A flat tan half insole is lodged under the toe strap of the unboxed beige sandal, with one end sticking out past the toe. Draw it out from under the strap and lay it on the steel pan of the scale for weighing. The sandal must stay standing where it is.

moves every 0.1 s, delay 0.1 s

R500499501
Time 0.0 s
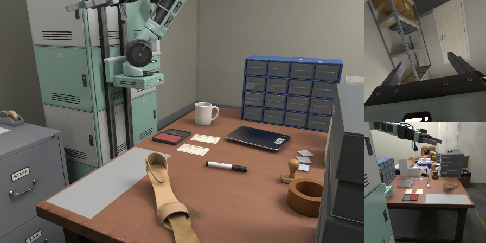C519 R413487492435529430572495431110e501454600

R500501501
R499507501e500508500
R499515501e500516500
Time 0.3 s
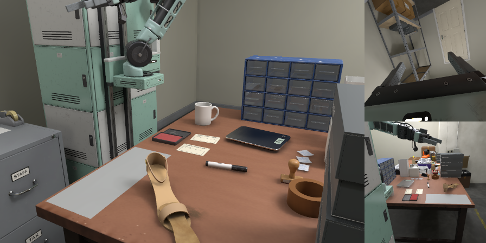C519 R413487492435529430572495431110e502455600

R499522501e501523499
R500527501e505526496
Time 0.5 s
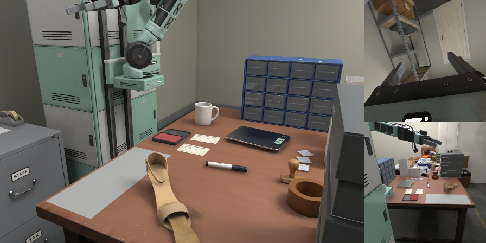C519 R413492492435529430572495431110e502459600

R500528501e505526496
R500524501e502524498
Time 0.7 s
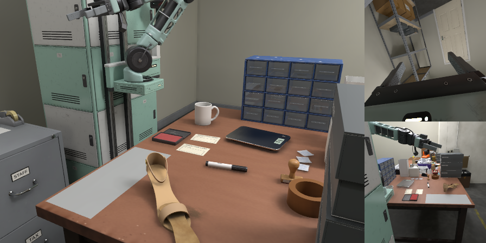C519 R413497492435529430572495431110e503465599

R499521501e499522500
R499521501e499522500
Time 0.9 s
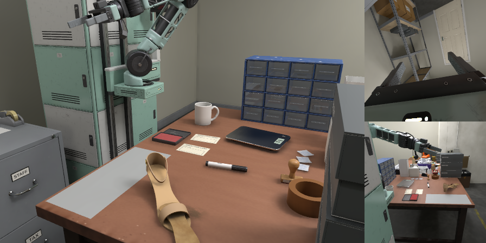C519 R413502492435529430572495431110e503469599

R500522501e499522500
R500521501e499522501
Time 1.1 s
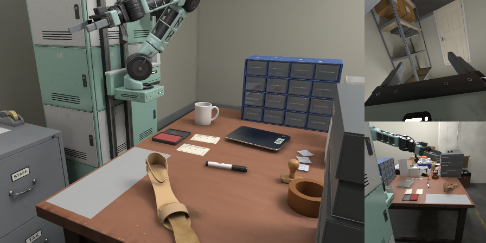C519 R413506492435529430572495431110e503474599

R500521501e500522501
R499519501e498521502
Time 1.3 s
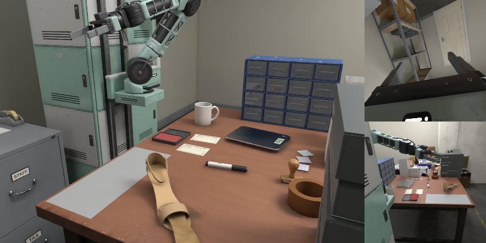C519 R413511492435529430572495431110e503478599

R499514501e493517506
Re493509506
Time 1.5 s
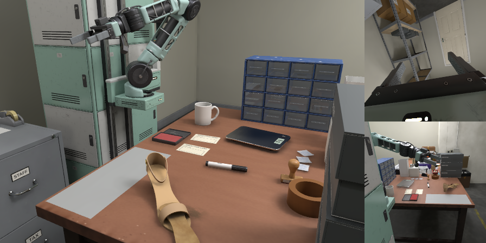C519 R413515492435529430572495431110e502482600

R500501501
hold
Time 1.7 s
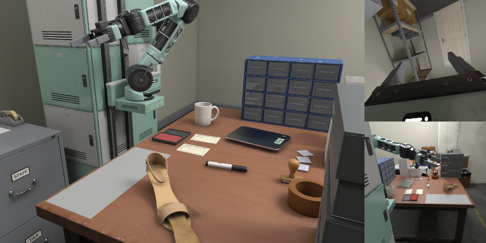C519 R413515492435529430572495431110e501482601

hold
hold
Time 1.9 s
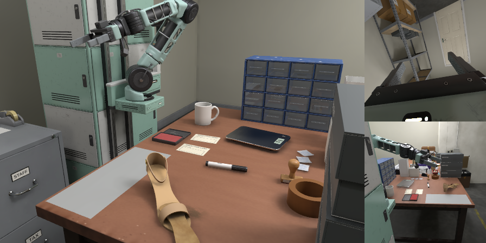C519 R413515492435529430572495431110e501482600

R504502495499501498500
R510505488499503496497
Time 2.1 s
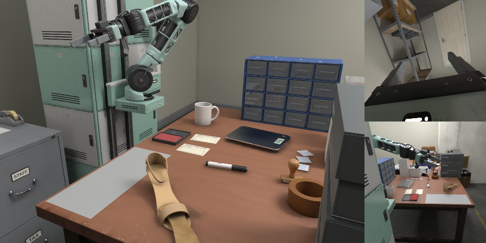C519 R414516491435529430572494430110e501482600

R518509478498505492500
R524512471498507488495
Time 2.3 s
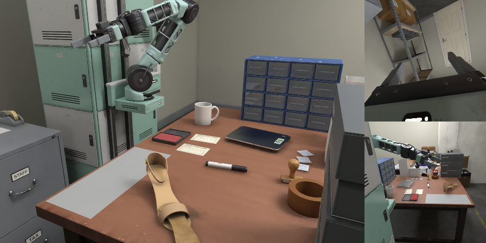C519 R416517489434531432570492429110e501482597

R528514467497508484500e483488479
R528515467497509483500e481487476
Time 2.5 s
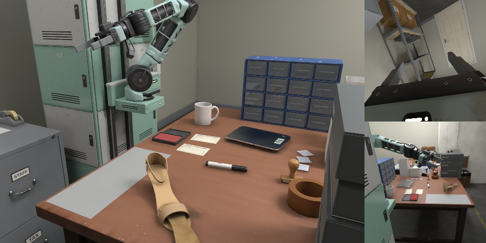C519 R421520482433536435565484425110e498480593

R527515469496510482497e483490474
R526514471496510482494
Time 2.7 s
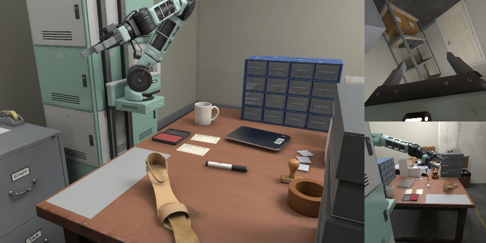C519 R427523475434542438557475422102e495478588

R525514473496509482500
R523513474496509482500
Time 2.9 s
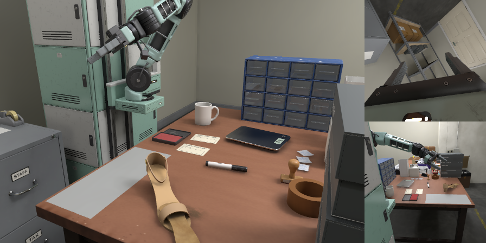C519 R432526470435549442548466419099e493477582

R522513475497510482500
R522512476497510483495
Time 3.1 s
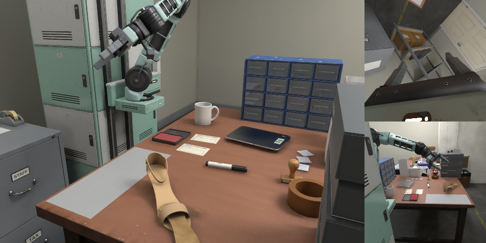C519 R438529463438557446535458416099e491477576

R522512476496509483500
R521513477496509482497
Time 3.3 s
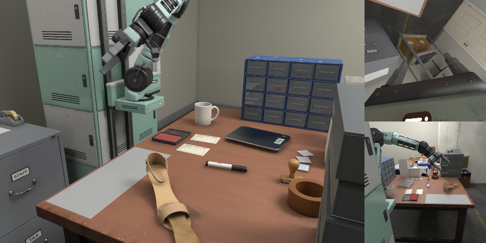C519 R443532458442562448524452415094e491478571

R520513478496509482500
R520512478496510482500
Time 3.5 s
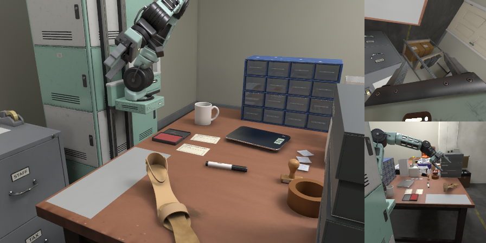C519 R446534454445567450515449415091e490479566

R520512478496510483500
R520512478496510482495
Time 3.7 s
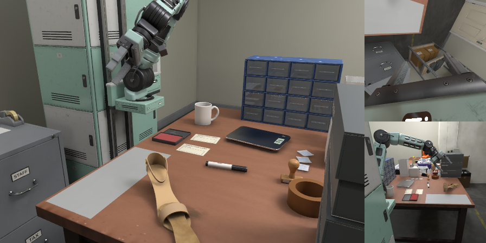C519 R450537450450572452502445416091e490481560

R521513478497509482500
R520512478497509482500
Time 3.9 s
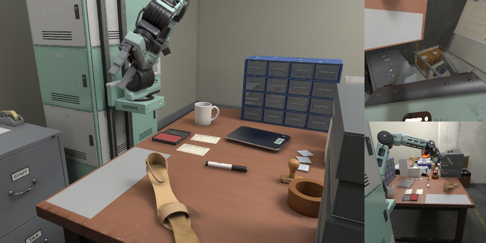C519 R454539445456576453490444418086e490483555

R520513478496510482500
R520513479496510482495
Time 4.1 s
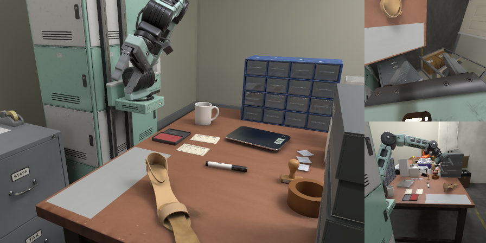C519 R458542441462581455478444420086e489485550

R520513479496510483500
R520513479496510483500
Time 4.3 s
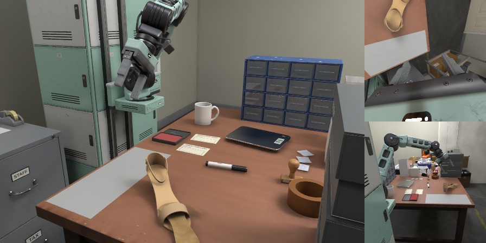C519 R462545436469584455465446424081e489487546

R520514478496510482500
R520514478496509482495
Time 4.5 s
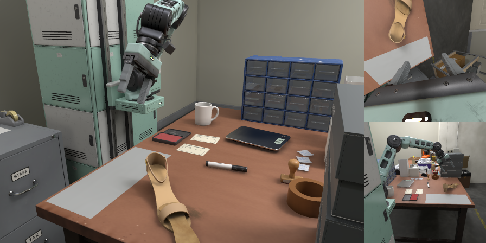C519 R466548431476586455453449428081e488490542

R520515477496509482500
R521515477496510483500
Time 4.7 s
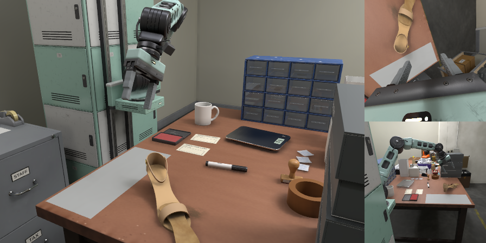C519 R470551427483587454443453433076e487492538

R520516477496510483500
R521517476496510482496
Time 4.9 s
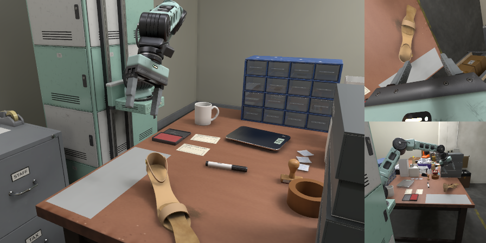C519 R476555421492588452431461440076e487495533

R520518475496510482500
R521520475496510482500
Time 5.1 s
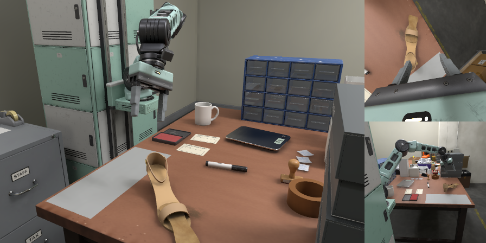C519 R480559415500587451422469446072e486498529

R521522475496509483500
R521525474496509482500
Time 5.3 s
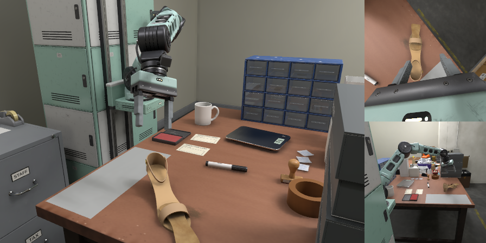C519 R483563411505586449417475450072e485502525

R521530472496510482500
R520534471496510483500
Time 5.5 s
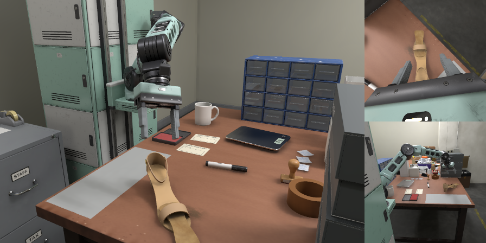C519 R487568406512584446411485457072e484507521

R518537474496508486500
R514536479497506490500
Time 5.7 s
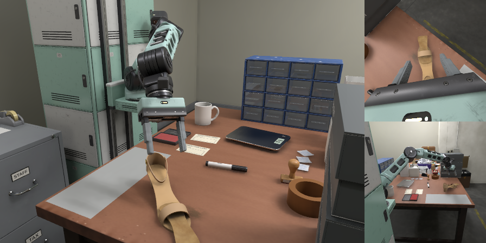C519 R491576400517581443407494463072e483513516

R508529486498503494500
R504519492
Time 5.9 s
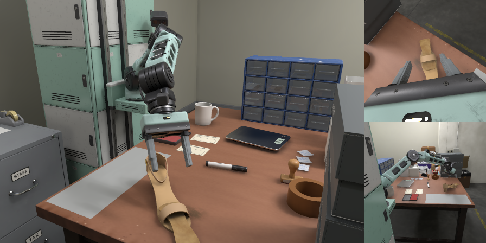C519 R494583396520579442406499467072e483518513

R501509497
hold
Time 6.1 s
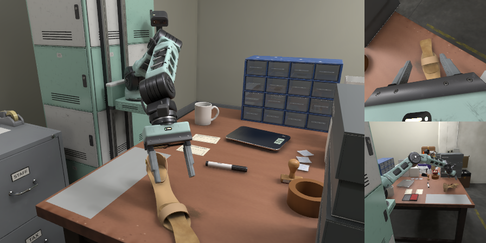C519 R494587394521578441406500467072e482520512

hold
hold
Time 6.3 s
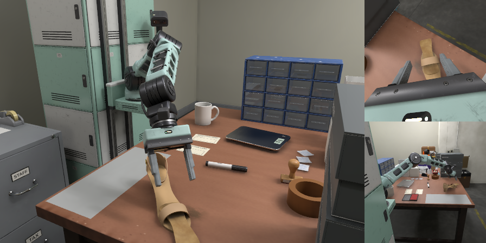C519 R495587394521578441406500467072e482520512

hold
hold
R500497502
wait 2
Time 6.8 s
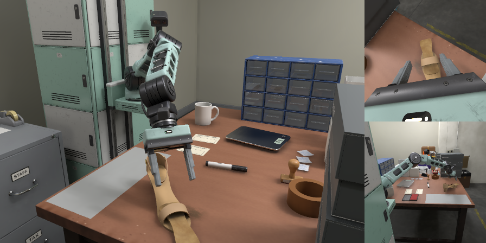C519 R495587394521578441406500467072e482520512

hold
R500503498500500500496
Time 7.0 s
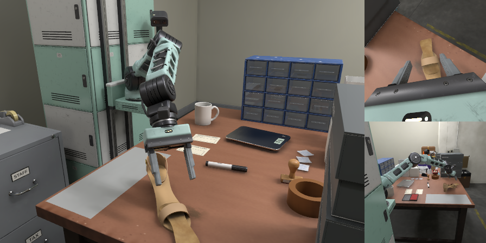C519 R495587394521578441406500467072e482520512

R501508494
R502515489500500500494
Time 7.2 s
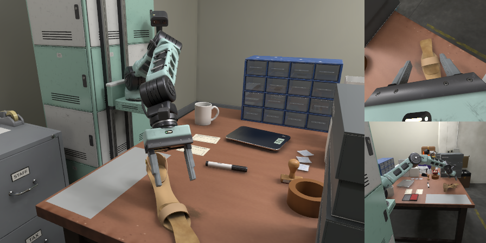C519 R495589393521578441406500467072e482522511

R503519485
R503525482
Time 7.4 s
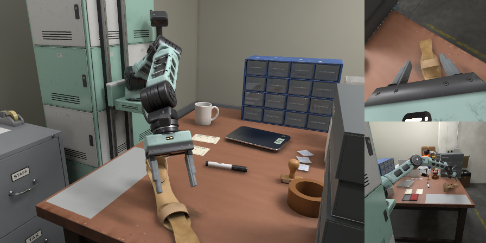C519 R496593390521578441406500467072e481528508

R504527481
R503526485500500500494
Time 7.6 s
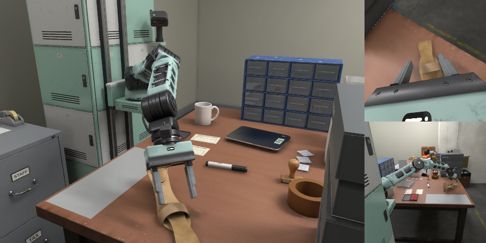C519 R496598386520578441406500467066e480536504

R502523490
R501516495499500500494
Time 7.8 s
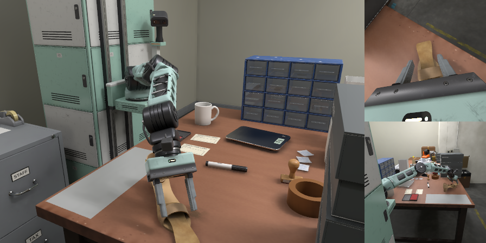C519 R497604384520579442406500467060e478543502

R500511498
R501504501499500499494
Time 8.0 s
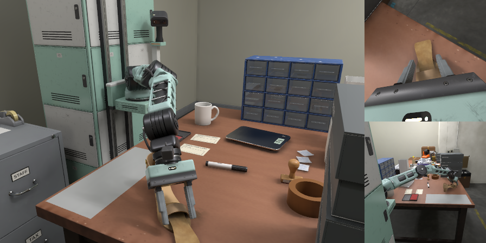C519 R497607383520578441406500467048e477545501

R500502502
R500499501500500500494
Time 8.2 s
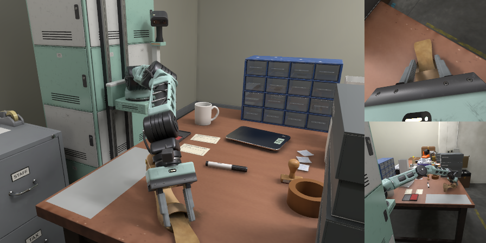C519 R497607383521578441406500467042e477545502

hold
R499499501500500500494
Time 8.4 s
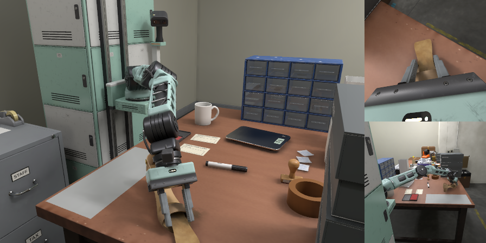C519 R497607383520578441406500467042e477546501

hold
R500498501500500500494
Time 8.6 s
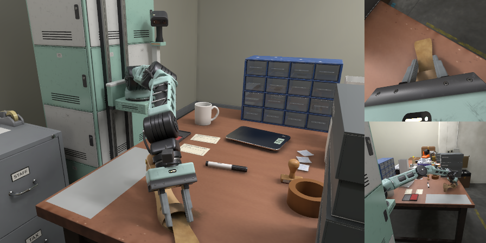C519 R497607383521578441406500467039e477546501

hold
hold
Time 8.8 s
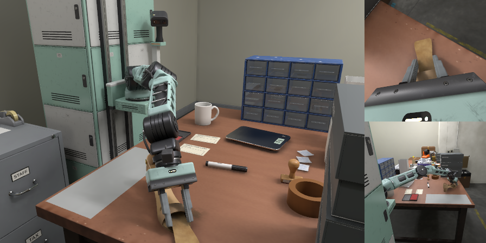C519 R497607383521578441406500467038e477546501

hold
R501497495498500499500
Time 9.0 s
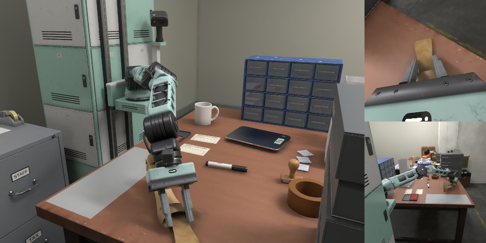C519 R497607383521578441406500467038e477546501

R504496489495500498500
R505494484491500497500
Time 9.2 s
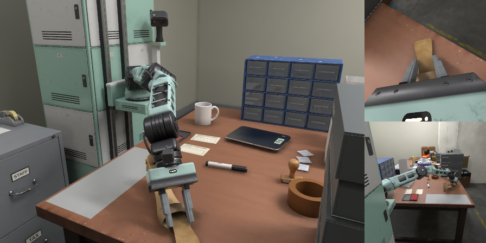C519 R498607381521577439406500467038e476549500

R507491481488500496500
R508487480484499494500
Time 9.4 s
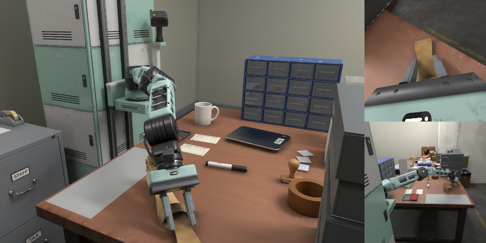C519 R499605377523571434406500467038e475551500

R508485480482499493500
R506482482481500493500
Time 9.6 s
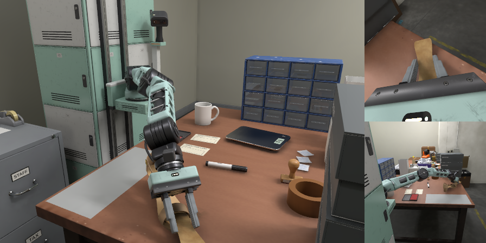C519 R501602372528559424406501466038e474551500

R505480484483501494500
R503475489489500497500
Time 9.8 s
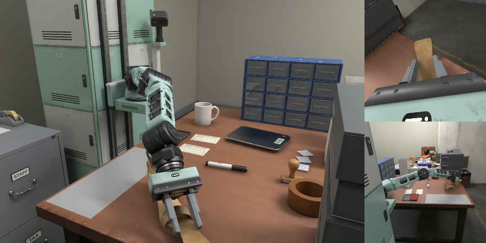C519 R502600369529551419406500466038e473550499

R502472496
R504469505499497500500
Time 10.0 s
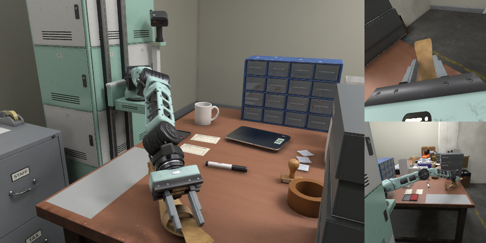C519 R502594368530547417406500466038e472549499

R508472516502495500500
R514481533505492502500
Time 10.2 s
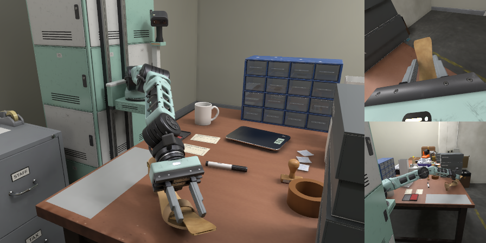C519 R504588371533549419407500462038e472542500

R522494549508490504500
R529501560510489505500
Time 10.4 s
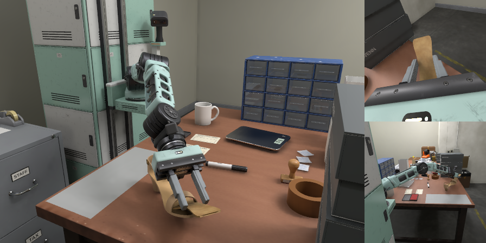C519 R508587379536552423410500457033e472530504

R529503561511488506494
R527502557511487506500
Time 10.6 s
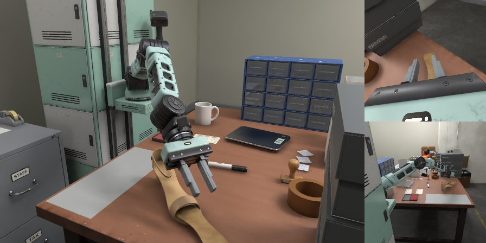C519 R514588391540559430413499450033e474520509

R516501537508491504500
hold
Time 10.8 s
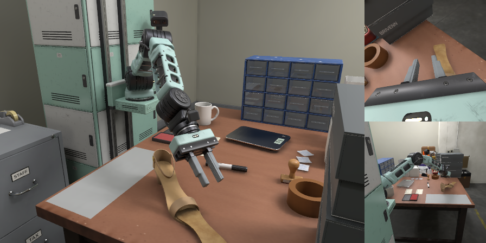C519 R518588399543564436417500444027e476514512

R499501503501500501494
hold
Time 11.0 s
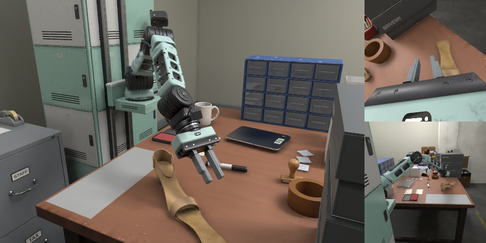C519 R518589400543565437417500444021e476514512

R499498501500500500494
hold
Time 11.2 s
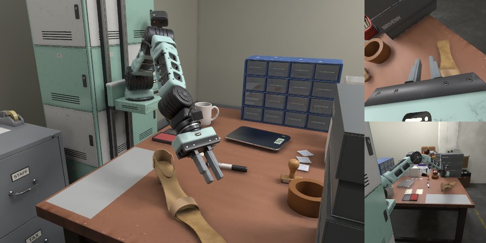C519 R518589400542565437417500444015e477514512

R499498501500500500495
R500499501
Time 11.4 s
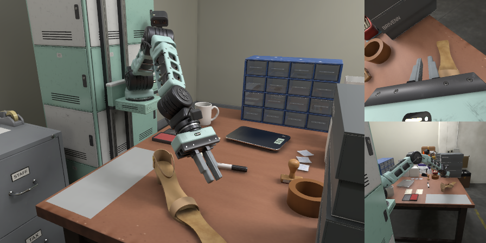C519 R518589400543565437417500444010e477514512

R500499501500500500497
hold
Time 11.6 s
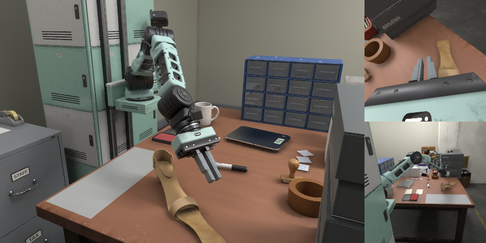C519 R518589400542565437417500444004e477515512

R500498501500500500497
hold
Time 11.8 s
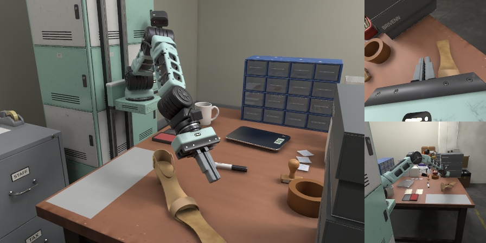C519 R518589400542565437417500444000e477515512

hold
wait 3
R496499496500501500540
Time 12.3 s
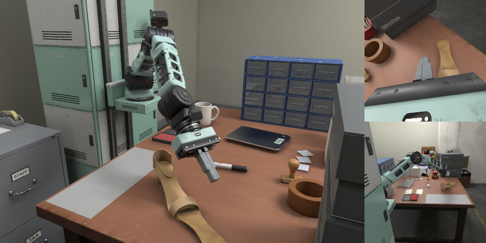C519 R518589399542566438417500444000e477515512

R492500489501501500540
R486503480502503501540
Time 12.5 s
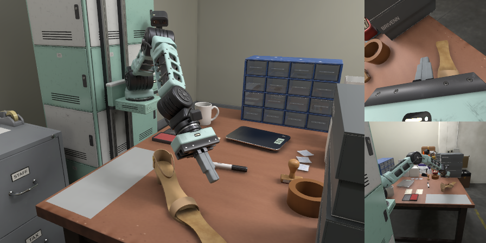C519 R517589397542566438417500444008e477517511

R483506474503504502540
R482510472504505503524
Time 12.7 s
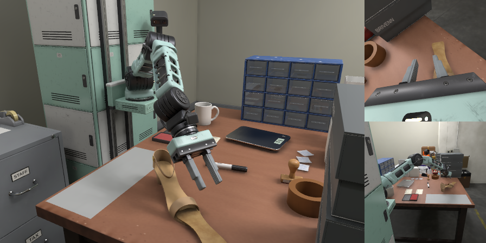C519 R514590392539568438415500447048e478523509

R483512473503505502500
R488512481502504501500
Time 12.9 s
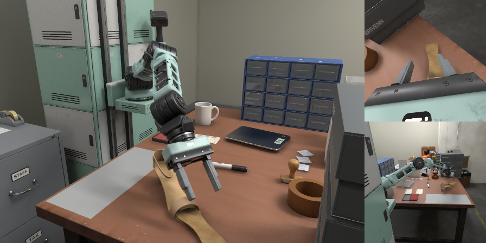C519 R510593386536570439414500450063e478532505

R492511489501502501500
hold
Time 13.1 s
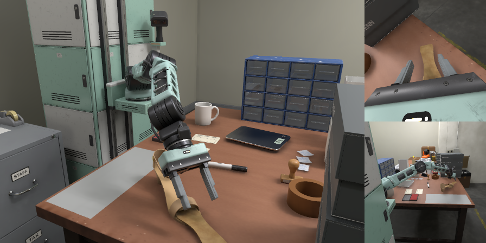C519 R509596384535571439413500451063e477538503

hold
R500498501
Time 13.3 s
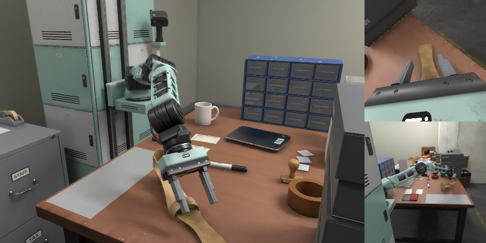C519 R508597383534571439413500451063e477539503

hold
hold
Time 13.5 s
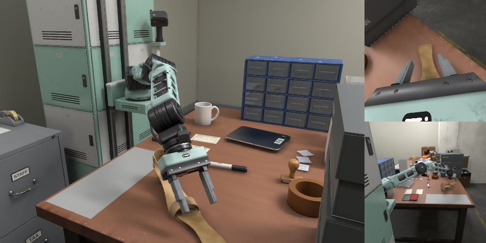C519 R508597383534571439413500451063e477539503

R500504499500501500497
R501511498500501500493
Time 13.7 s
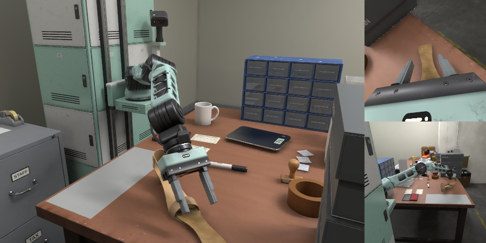C519 R509598383534571439412500452063e477540502

R502519497
R502522496
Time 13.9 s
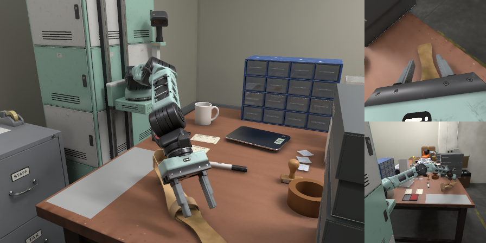C519 R509601382534572439412500452056e477543502

R501519497
R500513500500500500493
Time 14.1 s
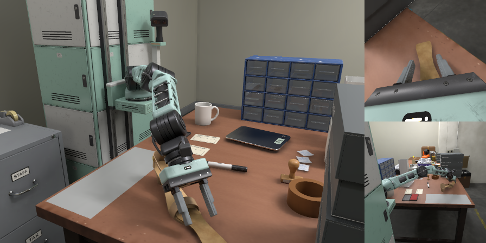C519 R509606381534572439412500452056e476548500

R500505501
R500503501500500500493
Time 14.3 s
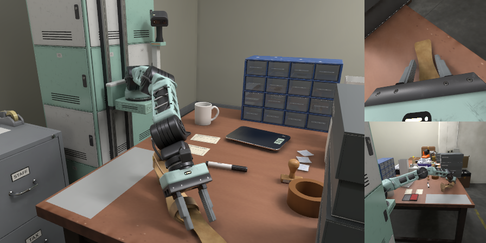C519 R509607381534572439412500452049e476550500

hold
R499498501499500500493
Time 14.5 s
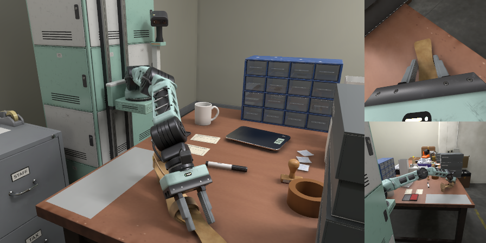C519 R509608381534572439412500452042e476550500

hold
hold
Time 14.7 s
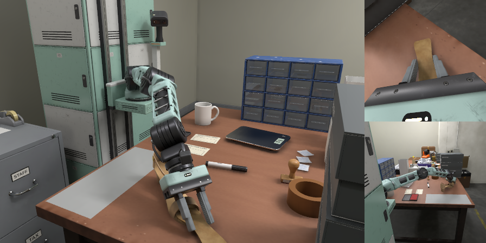C519 R509608381533571438412500452039e476549500

hold
R502497498498500498493
R503494495496500497504
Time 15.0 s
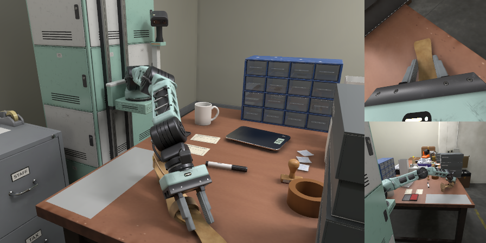C519 R509608381534571438412500452039e476549500

R503492492493500496500
R503491490492500496500
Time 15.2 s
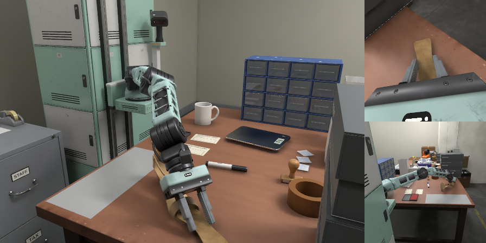C519 R510607380535568436412500452039e475550500

R504492491492500496500
R504493493493500496500
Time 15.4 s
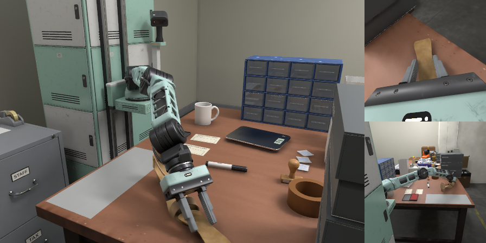C519 R511605377537563432412500452039e474551500

R502495496
R500497499498500499500
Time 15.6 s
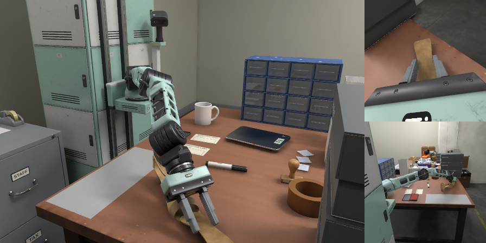C519 R512604376539559430412500452039e474551500

hold
hold
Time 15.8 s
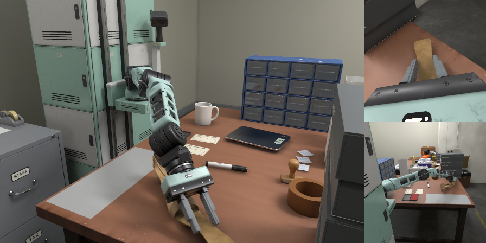C519 R512604376539559429412500452039e474551500

hold
R499490501
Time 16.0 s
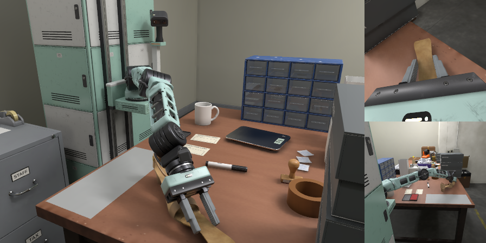C519 R512604376539559429412500452039e474551500

R499482501
R500471502
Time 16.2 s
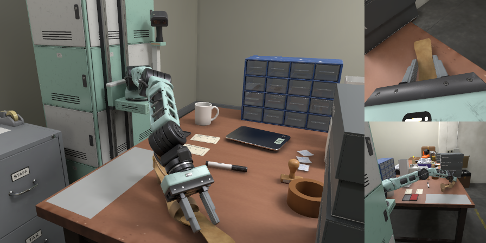C519 R512601376539559429412500452039e474549500

R501467504
R505465513500499500500
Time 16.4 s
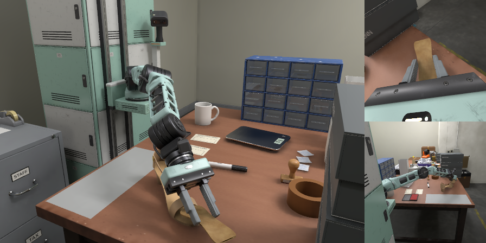C519 R512595376539559429412500452039e474544501

R511470527501497501500
R518480542502494501500
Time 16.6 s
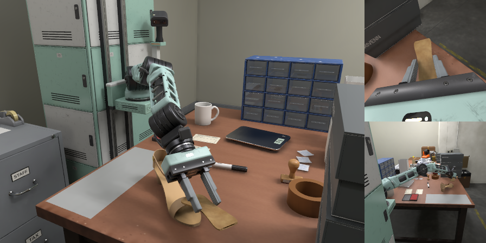C519 R514589380540559430413500450039e476534503

R522491553503492502500
R525499558504490502500
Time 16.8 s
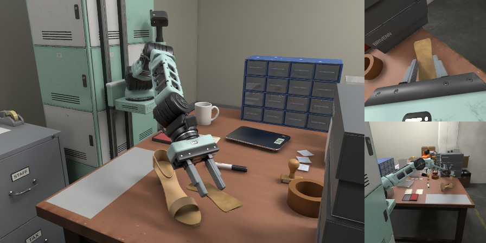C519 R518587390543560433416500446039e476522508

R526501559504489502500
R526502559504488503500
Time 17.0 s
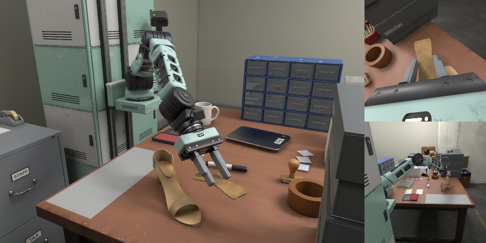C519 R523587402547563438420500440039e474513512

R525502559504487503500e497470519
R526502559503485503500e497474518
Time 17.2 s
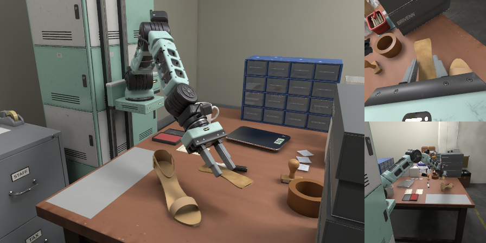C519 R529588413550565443426500433039e473507516

R525501558503485502500
R525501558502485501500
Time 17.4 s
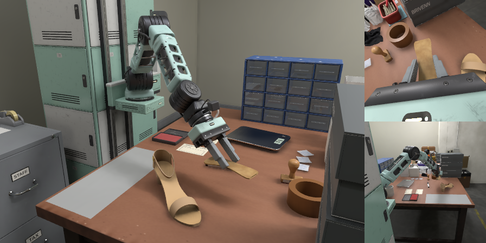C519 R534588425555567450433500426039e472502519

R525502558501485501500
R525502559500484500500
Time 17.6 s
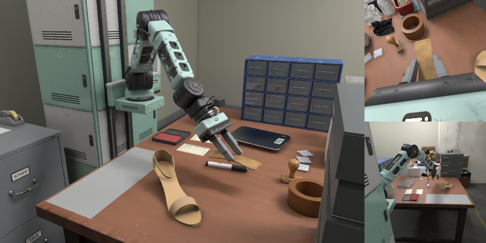C519 R540589439560568458443500418039e470498522

R524501558500484500500
R525501559500484500500
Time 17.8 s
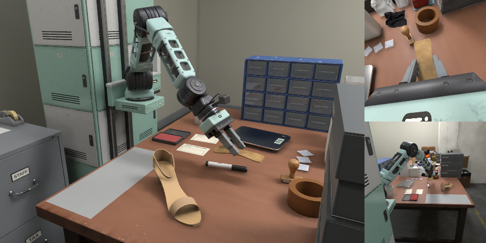C519 R544589448564567463450500413039e468496523

R525502559501484500500
R525503559501484500500
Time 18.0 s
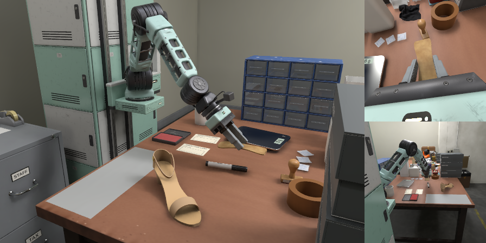C519 R549590459567568470460500409039e467494525

R525503558500485500500
R525504559500485500500
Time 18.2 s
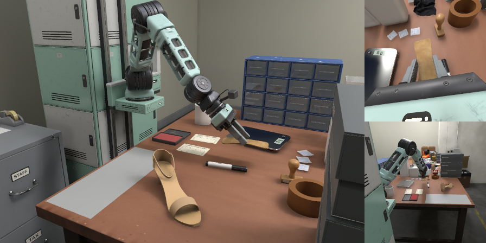C519 R556591474570568479472500404039e467493526

R524503558500486500500
R525504558500487500500
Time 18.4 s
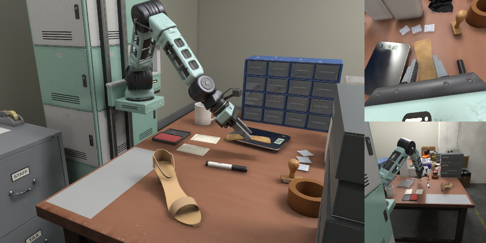C519 R559592482572568485479500402039e468492528

R525505558500488500500
R525507558500488500500
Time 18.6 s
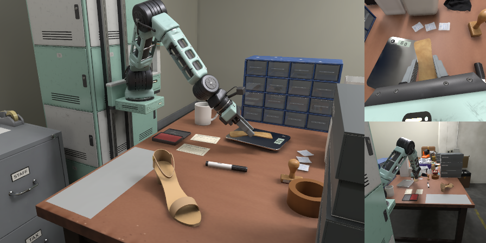C519 R565593496573568492489500401039e470492529

R523507557500490500500
R521507551500492499500
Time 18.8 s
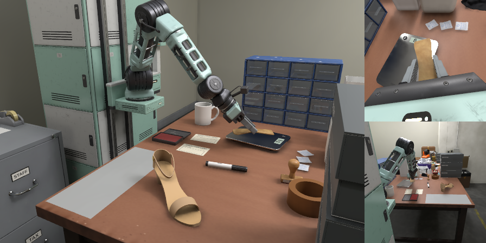C519 R569595505573568496495500400039e473492530

R518507543500494500500
R513506531500496500500
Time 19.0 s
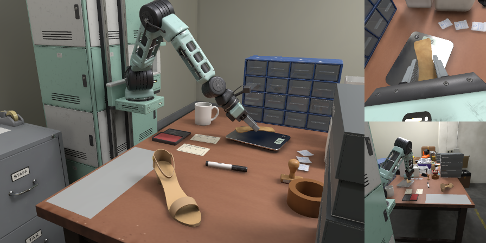C519 R573596514574568499499500400039e477491532

R508504520
R503502511
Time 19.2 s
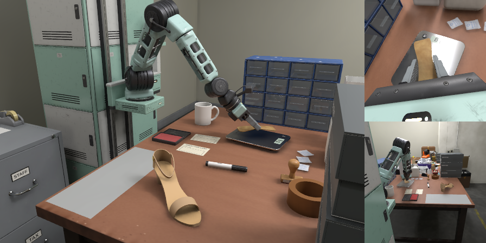C519 R575597519574568500501500400039e480491534

R501500505
hold
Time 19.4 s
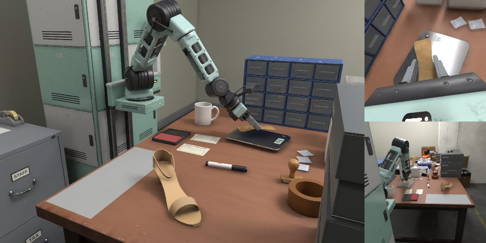C519 R575598519574568500501500400039e481491535

hold
R498502500500500500490
R497507501
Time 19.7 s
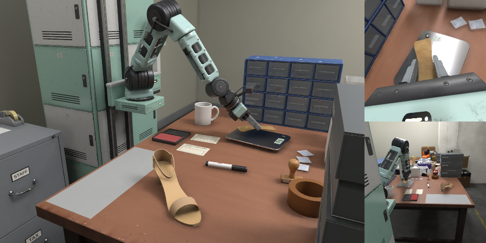C519 R575598519574568500501500400039e481491535

R495511501
R495513501500499500500
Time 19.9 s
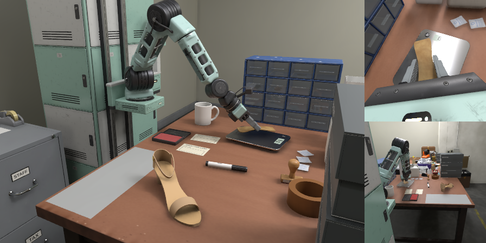C519 R574600519574568500501500400039e483492535

R496511501
R498508501500500500520
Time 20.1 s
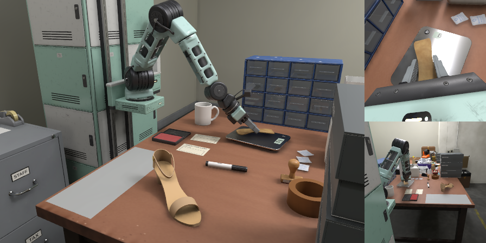C519 R574602519574568501501500400039e484493534

R500504501
R500501501500500500500
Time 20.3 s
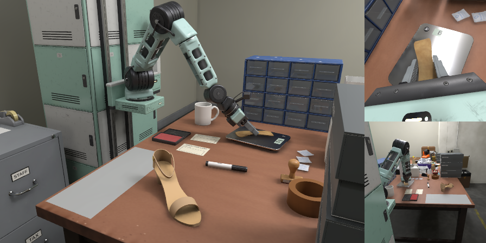C519 R573604519574568501501500400039e485494534

hold
hold
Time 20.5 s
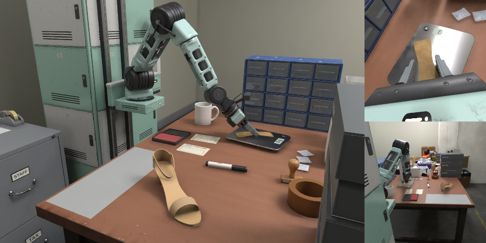C519 R574604519574568501501500400059e485494534

hold
hold
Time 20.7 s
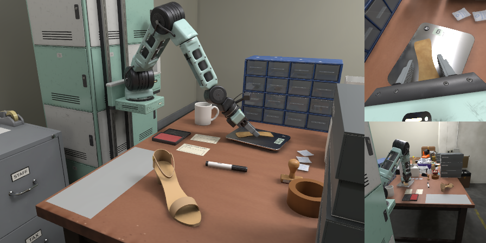C519 R574604519574568501501500400059e485494534

hold
R499489501500500500503
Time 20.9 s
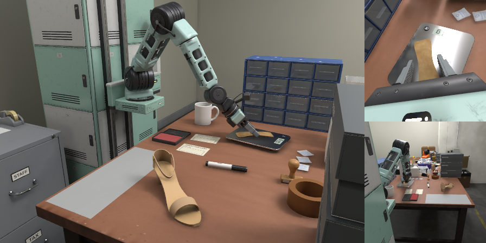C519 R574604519574568501501500400059e485494534

R498478499500500500506
R491467490500503501500
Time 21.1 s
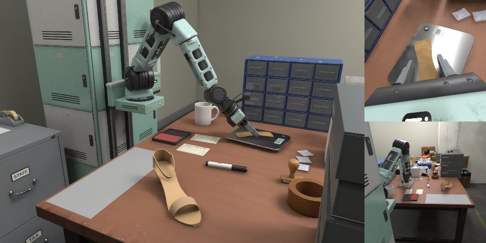C519 R573600519574568501501500400065e482492534

R482464479500506503504e460485497
R473469468500509504500e459486497
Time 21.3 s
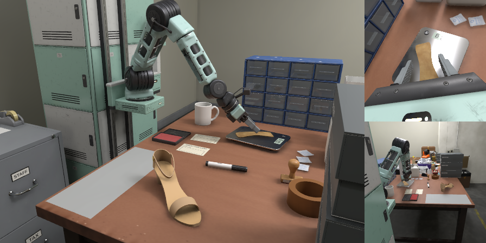C519 R570593515572569499498500400069e475488534

R467477459500512505504e476483511
R464484456501514507500e496481525
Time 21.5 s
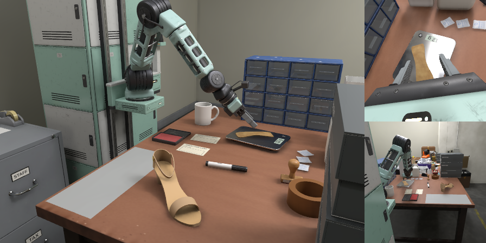C519 R566590509571571495492500400073e469485535

R462487454502516508503e507482530
R461491454502518508500
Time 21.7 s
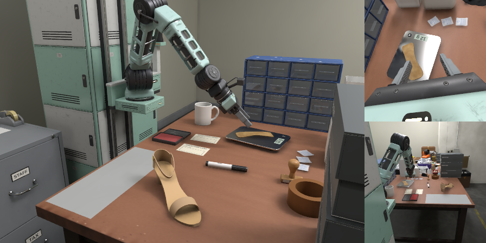C519 R559587500566574488482500402076e470482541

R462493455502519508500
R464493456503519508500
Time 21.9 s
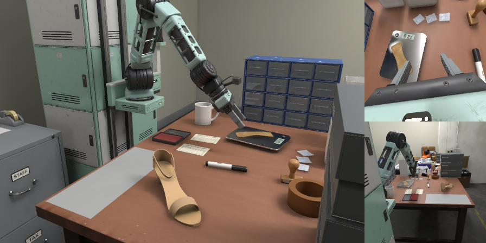C519 R551585491560578482470500405076e472480545

R466493458504518508500
R466494459504518508500
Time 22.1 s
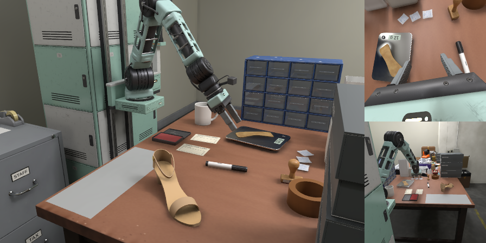C519 R544584482553581476458501409076e475480548

R466494460504518508500
R466494460504519508500
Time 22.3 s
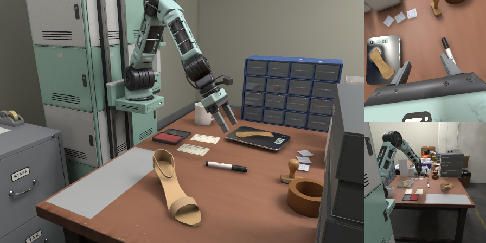C519 R537583474546585473448501415076e479481549

R465494459505519507500
R465494459506518507500
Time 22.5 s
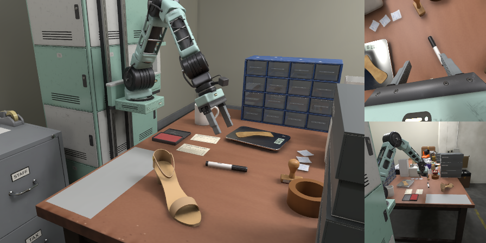C519 R530582465537588470437500422076e482483548

R464494457506518506500
R464494457506518506500
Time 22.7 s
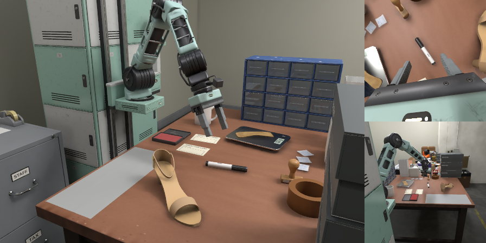C519 R523581457530591470428501431076e486486545

R462494455506518505500
R460495454506517505500
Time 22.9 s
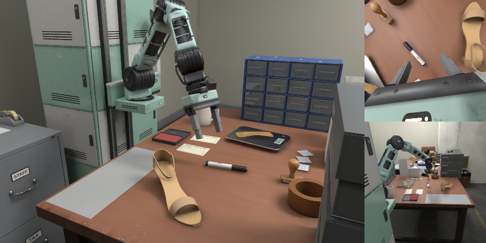C519 R516580448522593471420501440076e488491540

R460498454505515504500
R462503456505513503500
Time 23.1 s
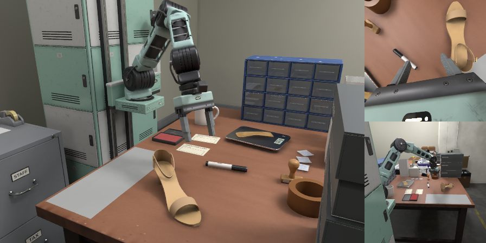C519 R506579436515595473412500452076e488497533

R462509456504511502500
R467517462503507501500
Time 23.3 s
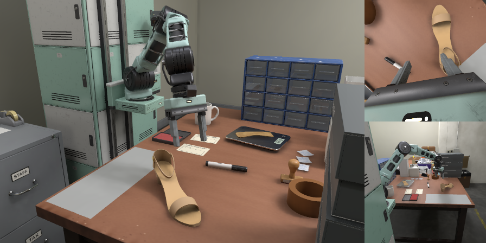C519 R501580429512596475409500458076e486504524

R473524470
R484524482500501500500
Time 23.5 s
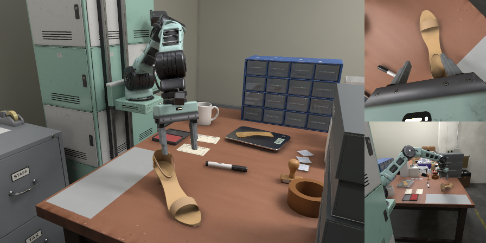C519 R494584422510597477408500462076e483511518

R492519492
R498510498
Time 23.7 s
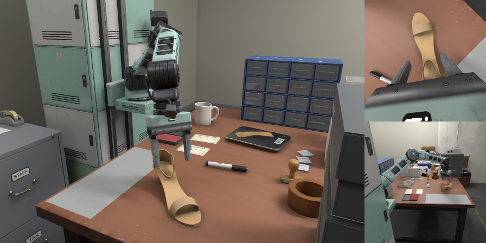C519 R491590418510597477408500462076e483514515

hold
hold
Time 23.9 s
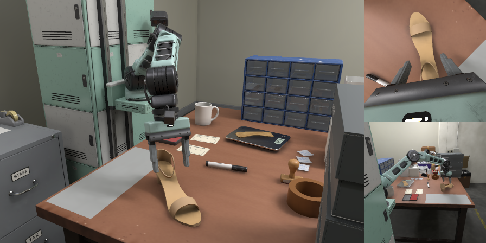C519 R491591418510597477407500462076e482515515

hold
R500504501500500500497
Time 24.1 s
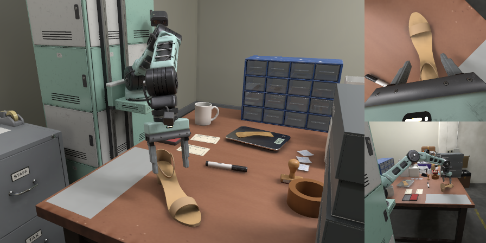C519 R491591418510597477407500462076e482515515

R500510501
R500518502499500500500
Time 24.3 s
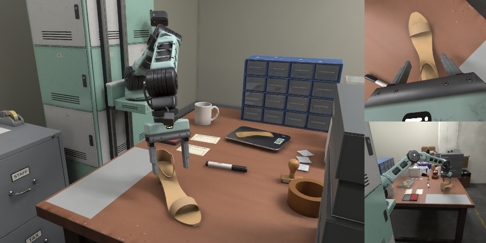C519 R491594418510597477407500462076e483516514

R499522502499499500500
R500524501
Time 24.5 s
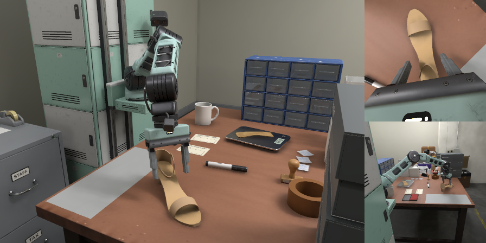C519 R491600418510597476408500461073e483517514

R499523500500500500494
R500518501
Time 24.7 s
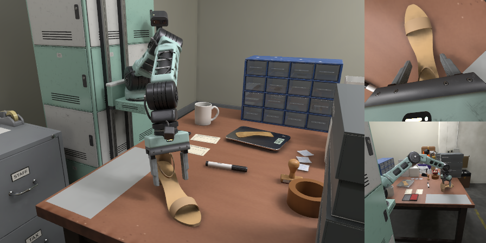C519 R491603418510597476408500461067e483519513

R499512501499500500494
hold
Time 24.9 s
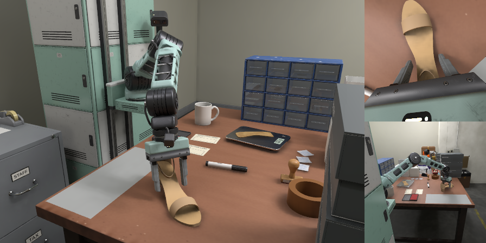C519 R491606418510597476408500462061e484520512

R500501501
hold
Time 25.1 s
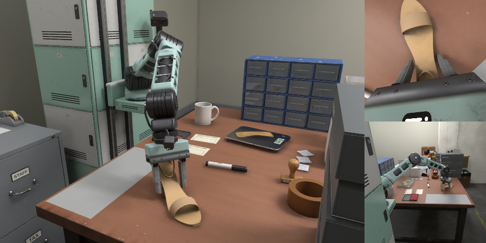C519 R491607418510596476408500461061e484520512

R500499501500500500494
hold
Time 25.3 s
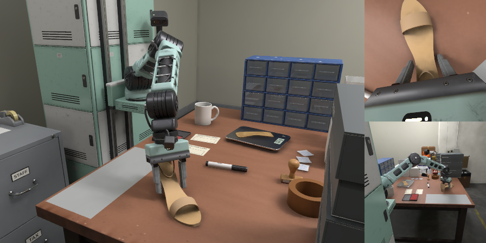C519 R491607418510597476408500461055e484520512

R499498501500500500494
hold
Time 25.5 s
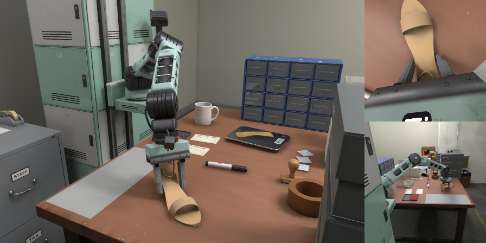C519 R491607418510597476408500461053e484520512

R500498501500500500494
hold
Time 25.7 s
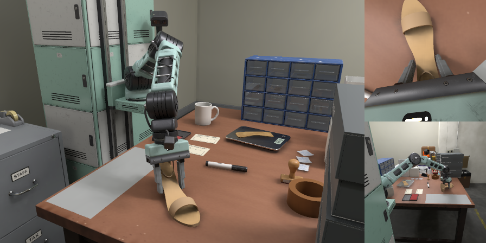C519 R491607418510597476408500461051e484520512

hold
R500498501500500500494
R500498501500500500494
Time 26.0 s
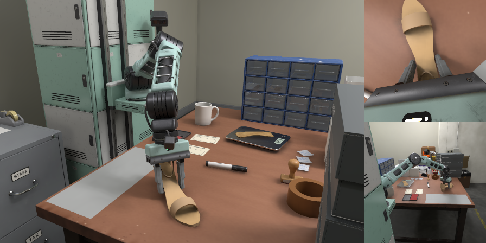C519 R491607418510597476408500461049e484521512

hold
R499498501499500500504
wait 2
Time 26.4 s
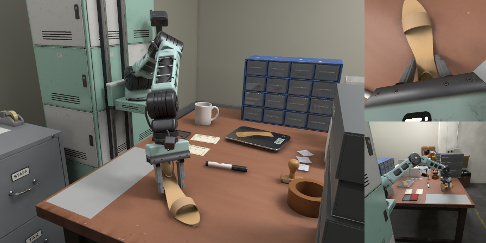C519 R491607418510597476408500461049e484520512

R500498502
R500498502500500500504
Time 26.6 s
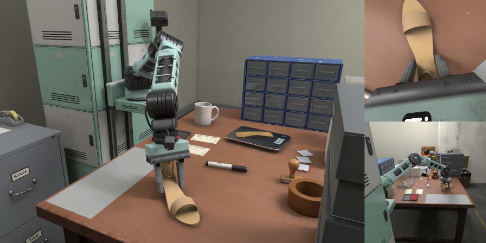C519 R491607418510596476408499461048e484520512

R498498499
R495498495500501500500
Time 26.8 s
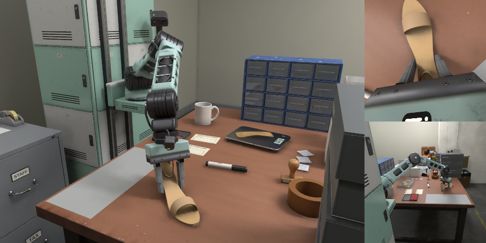C519 R491607418510597476408499461048e484520512

R491497492500503500500
R490497489500503500500
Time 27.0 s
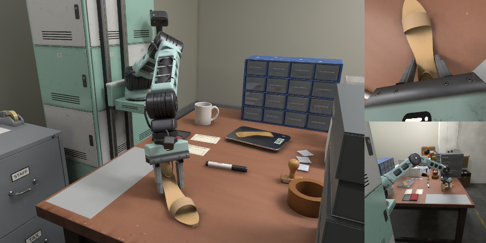C519 R489607416509597476407500463048e483522511

R490498489500503500500
R491499491500503500500
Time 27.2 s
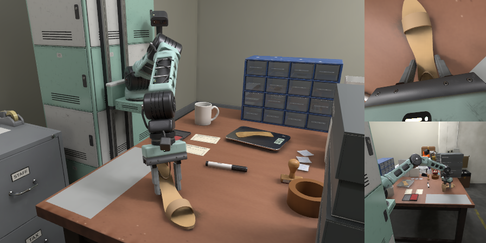C519 R488607414509597476407500464048e481524509

R494498495499502499524
R497498498
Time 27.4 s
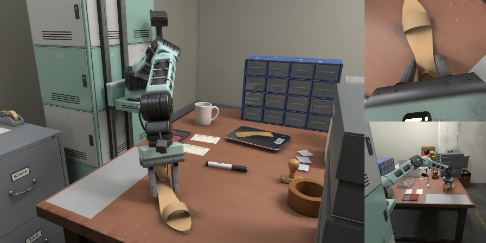C519 R486607412508597476406500466048e480525508

hold
hold
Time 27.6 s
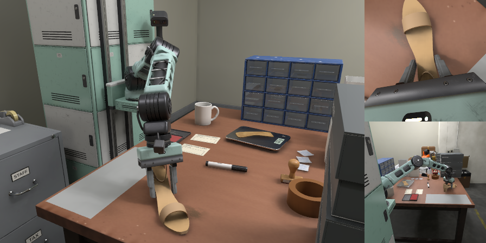C519 R486607412509596475406500467048e480525508

hold
hold
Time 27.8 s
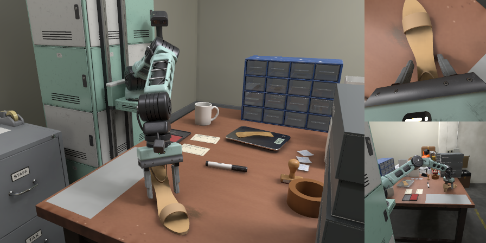C519 R486607412509596475406500467072e480525508

hold
hold
R499490501500500500503
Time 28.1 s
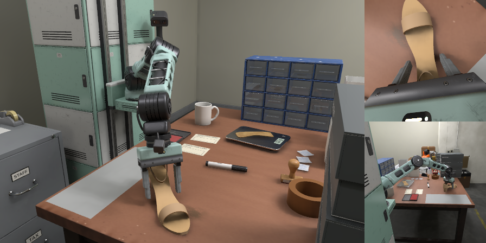C519 R486607412509596475406500466075e480525508

R499479501500500500508
R499464502
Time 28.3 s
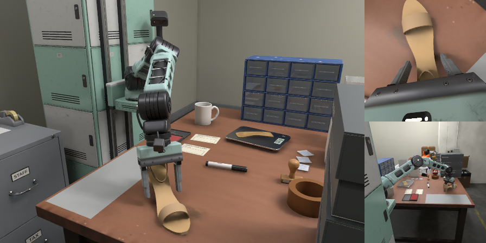C519 R486602412509596475406500466080e480524509

R499455504498500500500
R498450508493500498500
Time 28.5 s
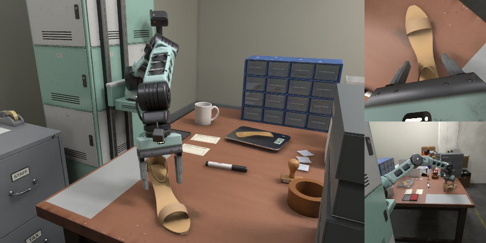C519 R485595412509596474406500467080e480520511

R496451513488500495500
R495454517485500494500
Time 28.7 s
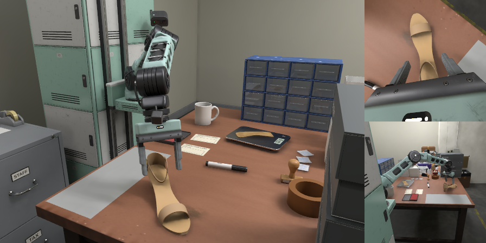C519 R485586414512594467406500466080e479510517

R493460519486500495500
R495469517489500497500
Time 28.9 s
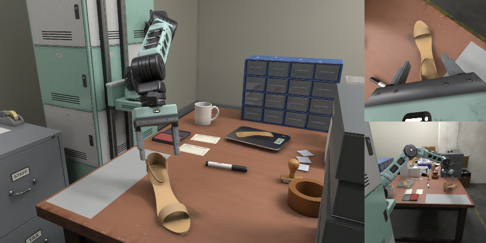C519 R484578418515589458406500466080e478499524

R495479512494500498500
R498489507
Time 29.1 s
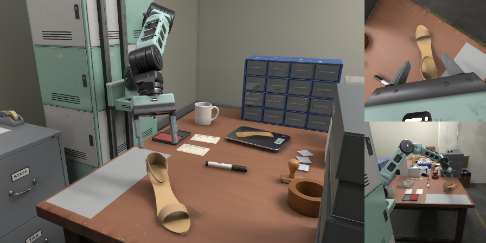C519 R483573420517587453406500466080e476494529

R499495503499500500500
hold
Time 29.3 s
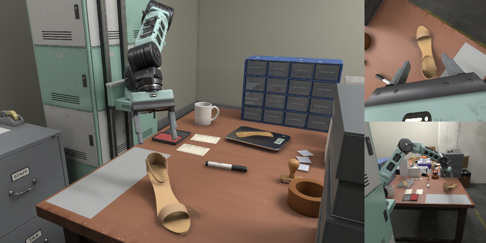C519 R482572421517586453406500467080e476493529

hold
hold
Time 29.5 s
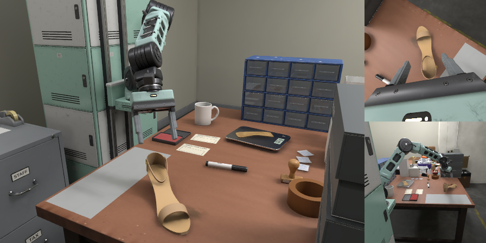C519 R483572421517586452406500466080e476493529

hold
hold
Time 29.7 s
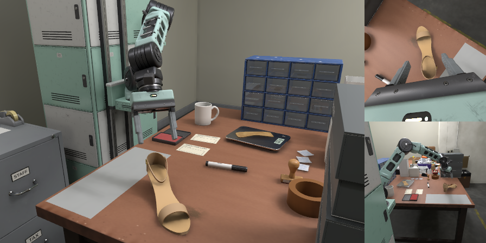C519 R483572421517586452406500466080e476493529

hold
hold
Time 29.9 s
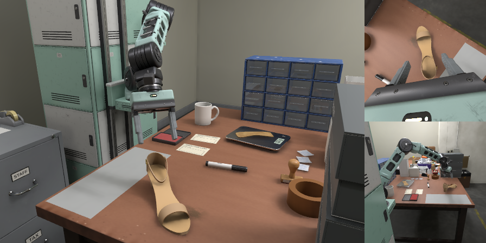C519 R483572421517586452406500466080e476493529

hold
hold
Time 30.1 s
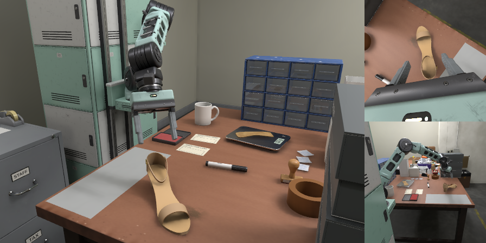C519 R483572421517586452406500466080e476493529

done
